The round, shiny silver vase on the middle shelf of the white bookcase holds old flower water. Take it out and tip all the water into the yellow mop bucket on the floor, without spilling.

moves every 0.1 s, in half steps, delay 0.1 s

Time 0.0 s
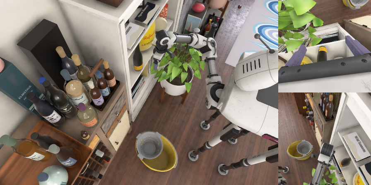C562 R532759441500600500453500412110e611742462

hold
R500498500
R500490500e500490500
R500478500e500478500
R500468500e500466500
R500460500e500460500
R500452500e499456499
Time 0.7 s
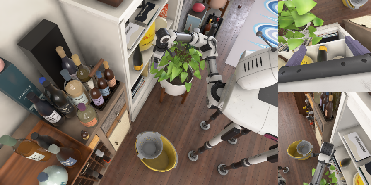C562 R532754441500600500453500412110e611737462

R500450500e497456497
R500458500e499462499
R500466500e500466500
R500468500e500466500
R500466500e500466500
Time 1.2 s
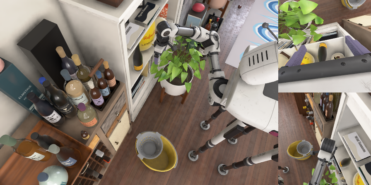C562 R532742441500600500453500412110e610726461

R500464500e500464500
R500464500e500464500
R500464500e500464500
R500464500e500464500
R500464500e500464500
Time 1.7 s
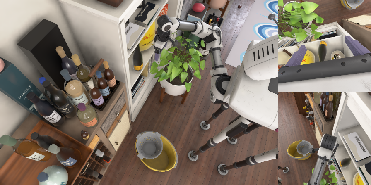C562 R532732441500600500453500412110e610717461

R500464500e500464500
R500466500e500464500
R500466500e500464500
R500466500e499466501
R500462500e499462501
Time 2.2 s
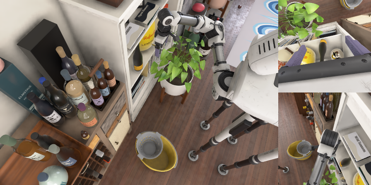C562 R532723441500600500453500412110e610707461

R500458500e500458500
R500460500e500458500
R500460500e500460500
R500462500e500460500
R500466500e501462501
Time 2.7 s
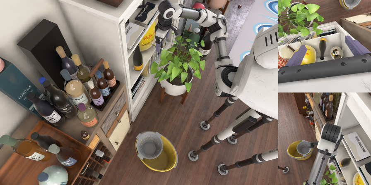C562 R532712441500600500453500412110e610696461

R500472500e503466503
R500484500e501478501
R500494500
hold
hold
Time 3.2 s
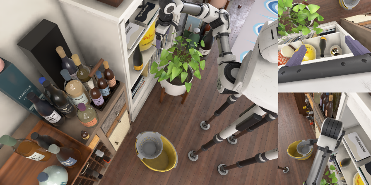C562 R532706441500600500453500412110e611689462

hold
hold
R498516507504492502500e513494499
R495534515511482503500e524488497
R493552525517474504500e534486496
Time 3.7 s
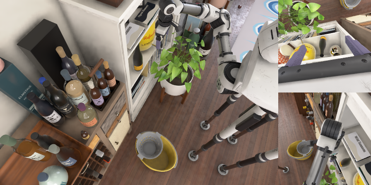C562 R532708442499600503456502410110e612688462

R489566529521466505500e531500501
R483578532524460508500e525524510
R476584530526458511489e519540515
R472584529529458511500e516546515
R466582523529458511477e512544513
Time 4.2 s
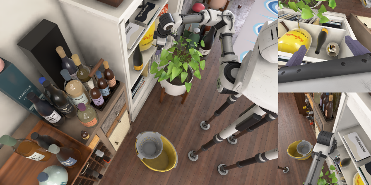C562 R527728450488597523489521403110e619692463

R462582518529458511500e508544512
R456580514531458513463e507540510
R449578509531460513500
R442576505531460513472
R433574501532460514500
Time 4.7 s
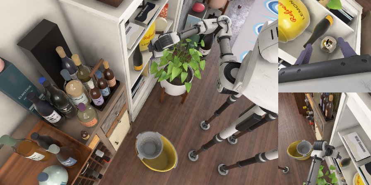C562 R515750455466585540522548415066e620703466

R426570500533462516479
R415568496533462516500e455536501
R402564497535464514492
R394556500533468513500
R388548505531470513500
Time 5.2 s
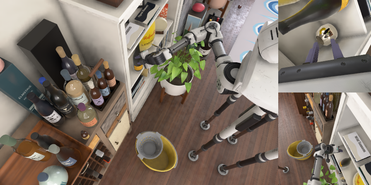C562 R492769454441565547539575446034e609714467

R389536515526476511500e430532489
R396524525524482508500
R409514532520486506500
R426508532513492505500
R445502529506496503500
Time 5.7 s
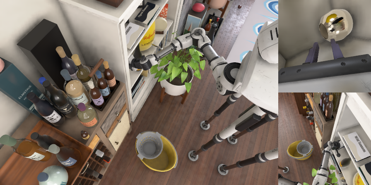C562 R465777459427550547541587472034e591723463

R464498523e475500490
R481496515501500501500e487494495
Re496498498
hold
hold
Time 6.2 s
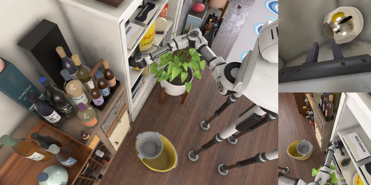C562 R458777463426548547541588475034e585724461

hold
hold
R484504512500504503500
R468506524500506503500
R452514533501508501500
R446520542500510500500e442512472
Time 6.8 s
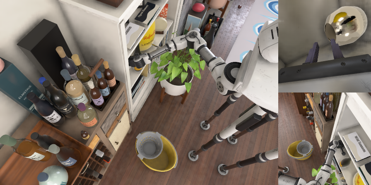C562 R455777466427547549539588474034e583726460

R444528543496510496500
R447532540493508490500
R455538533491506487500
R463540528488504484500
R471538524487504482500
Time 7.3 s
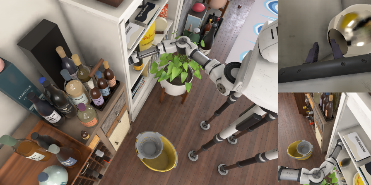C562 R440785476434554552542584467034e567729451

R477534519488502484500
R482530513488500487500
R490524509491500490500
R494512505495500494500
R499504501
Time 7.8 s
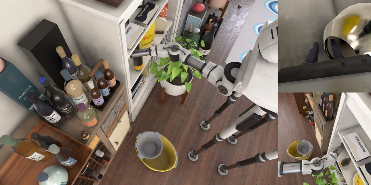C562 R434794481443568546553573457034e555733441

hold
R500500500500500500466
hold
hold
hold
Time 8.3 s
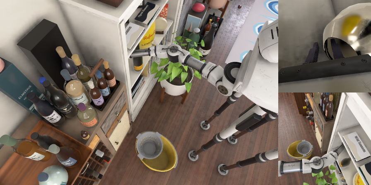C562 R434795481444569546553572456034e554733440

hold
hold
hold
hold
hold
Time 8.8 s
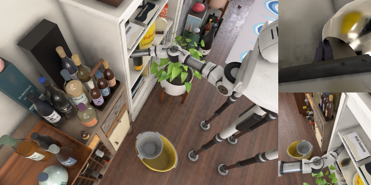C562 R434795481443569545553573456003e554733440

R500496500
R500490500
R501484501
R501480499
R501484499
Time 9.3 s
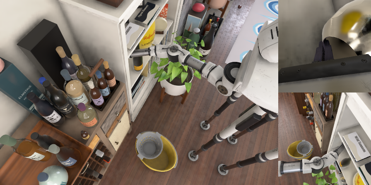C562 R434794481444569546553573456003e555732440

R500490500
hold
hold
hold
hold
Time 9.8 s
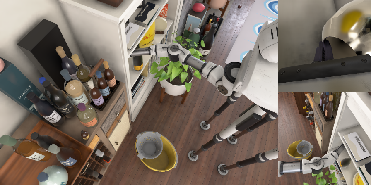C562 R434792481443569546553573456003e555731441

R519496488
R538496476e539478540
R558496466e559474552
R570496458500498500500e566474554
R578496452500494500500e573480553
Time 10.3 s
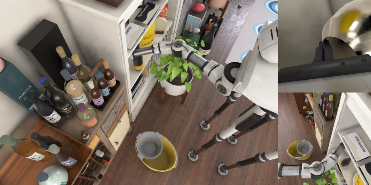C562 R441791477443568546553573457003e563728448

R580496448499490499500e576484547
R580498445499486499500e576484541
R577496445500484500500e574484536
R577496445500480500500e575484531
R577498442499476499500e574480527
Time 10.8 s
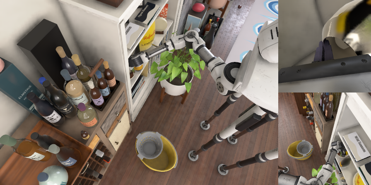C562 R462791463439568541557574463003e583724460

R576496441499472499500e577478524
R578498440499470499500e576486520
R575502439499474499500e570490514
R572510437499476499500e558492510
R561524428500474497500e541500506
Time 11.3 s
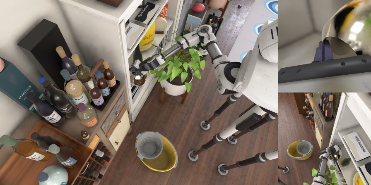C562 R483791448431568525564573477003e603720466

R550536421500470494500e520504504
R539546415502466493500
R532548411502464493500
R527548405503460494500
R525548401505458493500e465506494
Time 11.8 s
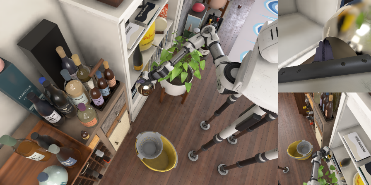C562 R496802427430571505571571498003e608723467

R523550398507458493500e454504494
R520548395509456495500e444508489
R519546393509456498500e441514486
R517546395510456499500e433518480
R516546393510456499500e426518476
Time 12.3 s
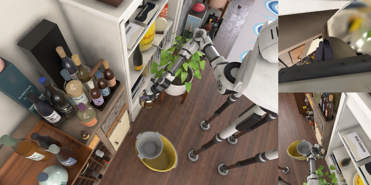C562 R502816399434573482567567532003e596728465

R514542394511458500500e423520470
R513540393513458502500e421522464
R513540393513458505500e420526457
R513540393512458508500
R513538393514458509500
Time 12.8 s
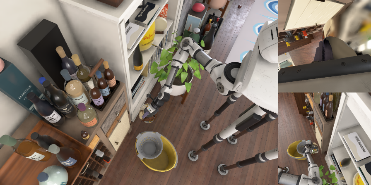C562 R505829369443574465545564562003e577736456

R512538392514458512500
R513540393512460513500
R516542393514460515500
R517542395513460518500
R519542396512462519500
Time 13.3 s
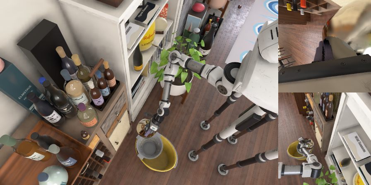C562 R509841339450572452509559580003e558747439

R521544399510464520500
R527548402509464524500
R531550406509464527500
R536554412507466529500
R537558419507470529500
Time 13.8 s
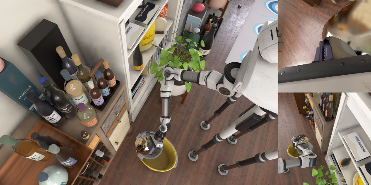C562 R516854311455566440467550580003e551763420

R538554432505474526500
R535546446505478523500
R528536463503484519500
R521524478502490514500
R509512492
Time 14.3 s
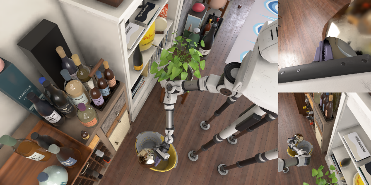C562 R526869293457559431439537570003e557780406

hold
hold
hold
R501500499501496513500
R503504497503492524500
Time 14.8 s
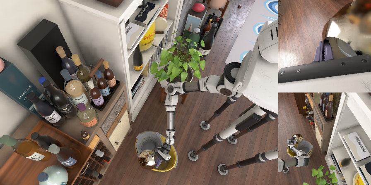C562 R527870292457558431437536569003e559782405

R507506496502492531500
R507506496500492535500
R510508496501490537500e541534495
R509506498501492537500e530524489
R510504499500492538500e523520484
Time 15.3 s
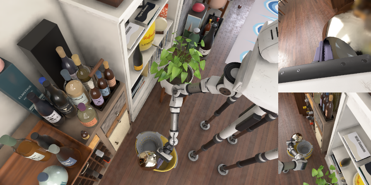C562 R529873291449545427424516563003e569791405

R511502498497492538500e515516481
R511500498497492535500
R510498499497494532500
R510496499499496531500
R510494499499496531500
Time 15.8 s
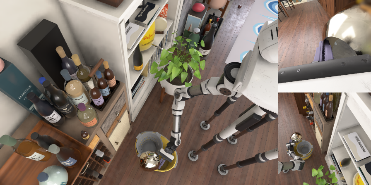C562 R531873291443524422418492557003e572795400

R510492499497496530500
R511490500497496530500
R511486500497496530500
R510484502495496529500
R510486502495496529500
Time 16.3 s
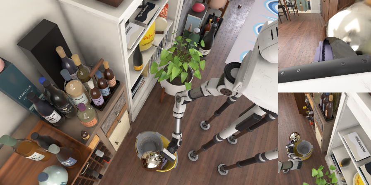C562 R534871290442506419421472555003e574797395

R510484502497496530500
R511482500497496530500
R511482500495498529500
R511484500495498529500
R510484502496498528500
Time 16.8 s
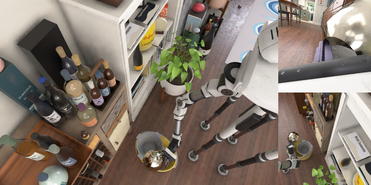C562 R538867291446486417429454554003e576799389

R510482502495496527500
R510480502493496528500
R513482502495498529500
R513482502495500529500
R510482502496500528500
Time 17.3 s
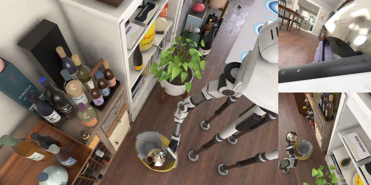C562 R541862291454468417442440555003e579802382

R510482502495498527500
R510482502493498525500
R508486503495500524500
R504492502
hold
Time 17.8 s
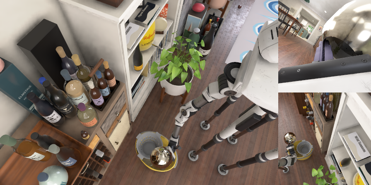C562 R543858292465454419457431558003e582803374

hold
hold
hold
hold
hold
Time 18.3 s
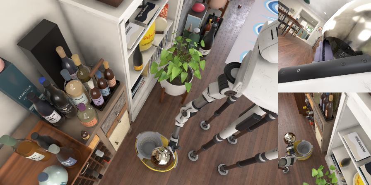C562 R544857292465453419458431559003e582803373

hold
R501498499499498501500
R503490500494492497500
R506482500489486491500
R507472499482478487500
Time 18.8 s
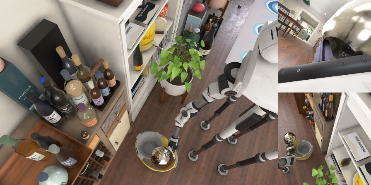C562 R544857292466452419455432559003e582803373

R510464499477470483500
R506454500473464476500
R503446500470462470500e482492516
R500442500470460465500
R494440500475462461500e473490536
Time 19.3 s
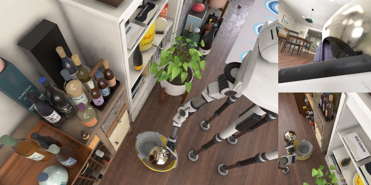C562 R546846292478440423427458554003e578801374

R485438498478462458500e474484546
R478436496481464455500e468478548
R472434496485468451500e458470552
R463432496489470450500e452462557
R454428494494472449500e449452563
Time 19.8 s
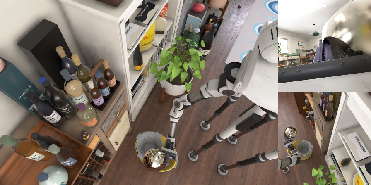C562 R541830291475436428404506528003e569795387

R448426494498478445500e448444567
R442426496505484444500
R436424502510488442500
R432424511514496444500
R433426521516504447500
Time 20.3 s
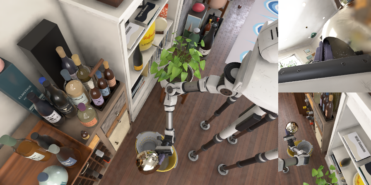C562 R526810290458456421418557512003e556779406

R442434534516512453500
R450442543514516460500e512450573
R457450551514520465500e512450560
R462458559513522469500e506444551
R467466571511526471500e504438548
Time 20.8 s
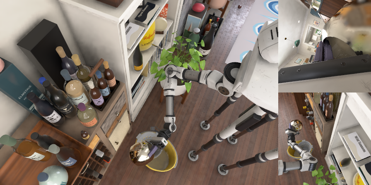C562 R510794300436493424454583531003e556762428

R468470584511530471500e504432545
R473472601508536471500e511428550
R475474618507540472500
R479482628505542473500
R483486632504544475500
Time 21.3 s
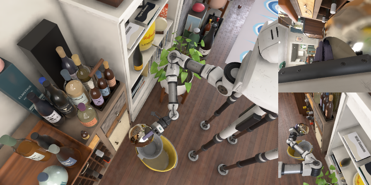C562 R502786325418521446491588547003e559743442

R489490635501544477500e550450549
R491492636498542480500e560454551
R494496636495542483500e566464545
R497500636495542486500e566466540
R500502633495540486500e571472536
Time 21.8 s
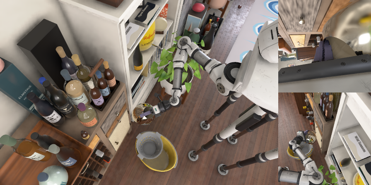C562 R500783361411540480529585543003e574730456

R499504632493540487500e571474533
R499506629492540488500
R499508626492538488500
R499508623491538490500
R499510620489538491500
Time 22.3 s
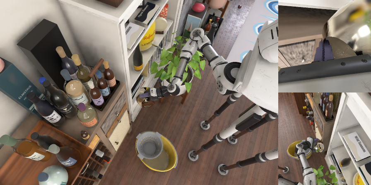C562 R500785396415551509552583522003e593723464

R495510619488538492500e542482510
R492512616488536492500e534484507
R487512610485536492500
R481512607483538494500
R470512601485538495500
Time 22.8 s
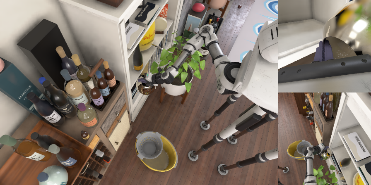C562 R498788428426560530561579491003e605721467

R459510595485538495500
R444506581486534497500e454506491
R433504567490526498500e442504488
R425502555494516500500e441504486
R420502549497508500500e441504483
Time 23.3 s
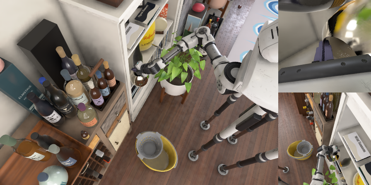C562 R485791452440568543555574461003e597723465

R417500546500504500500
R419498545501502499500
R422500545501502499500
R422498545
R425498542500502500500e435502468
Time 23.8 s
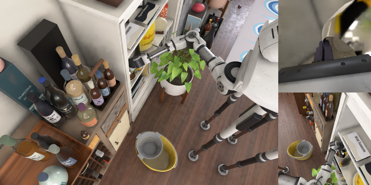C562 R462792465443568545553573457003e581725459

R427496542
R432496541
R438496538
R442498534
R451498529
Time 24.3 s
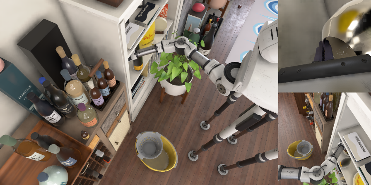C562 R443792477443569546553573456003e564728449

R464502520
R480506510
R490512504501500499500
R499512501
R501508499
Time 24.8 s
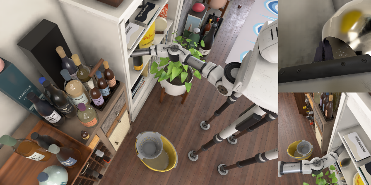C562 R435794482443569546553573456003e555733441

hold
hold
R499504499500500497531
hold
hold
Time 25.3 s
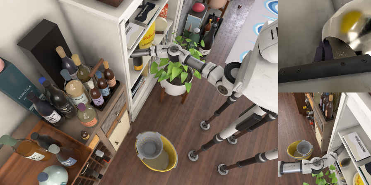C562 R435794482444568546553573456003e555733440

hold
hold
R500500500
R501498499501500501500
R509486492505500506500
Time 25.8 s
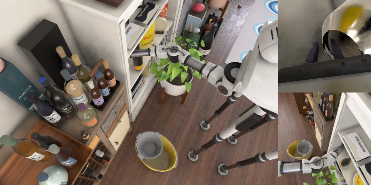C562 R435795482444569546553572456034e554733440

R518470487509500513500e539474540
R528460483512498516500e553470549
R535458476513496518500e559478549
R544458468515496519500e562482546
R551456461515494519504e565486544
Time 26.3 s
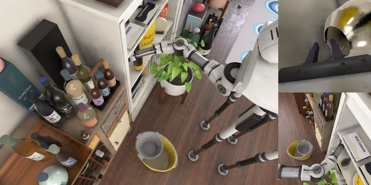C562 R440787478436557551545582464034e565728450

R560458456512490516500
R566462453509490513532
R576468449507490510500
R584478447505490509500e579496530
R590488447504492504500e574492524
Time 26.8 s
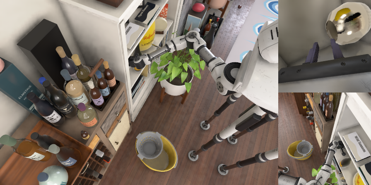C562 R458777465425542551535591476034e585726461

R590496450
R581500455
R568500462
R551500472
R535500482e518498502
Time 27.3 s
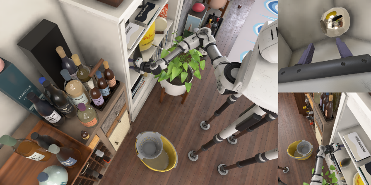C562 R481775453422540548534592479066e603725466

R517502492e510496502
Re504496502
hold
R500500500
hold
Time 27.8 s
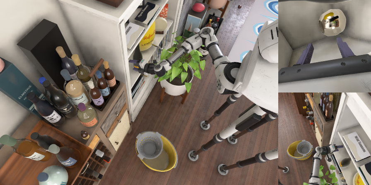C562 R485775450422540549534592479066e606725467

hold
hold
hold
hold
hold
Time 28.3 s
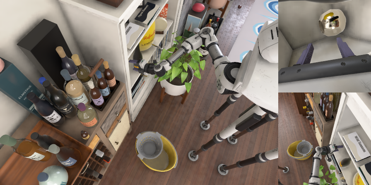C562 R485775450422540549534592479066e605725467

hold
hold
hold
hold
hold
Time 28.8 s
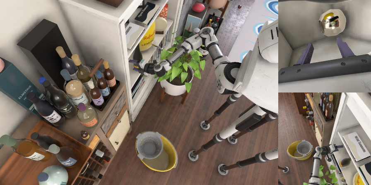C562 R485775450422540549534592479066e605725467

hold
hold
hold
hold
hold
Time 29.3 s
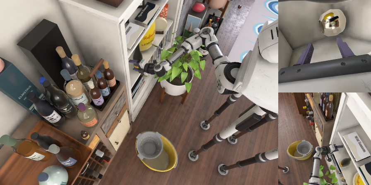C562 R485775450422540549534592479066e605725467

done
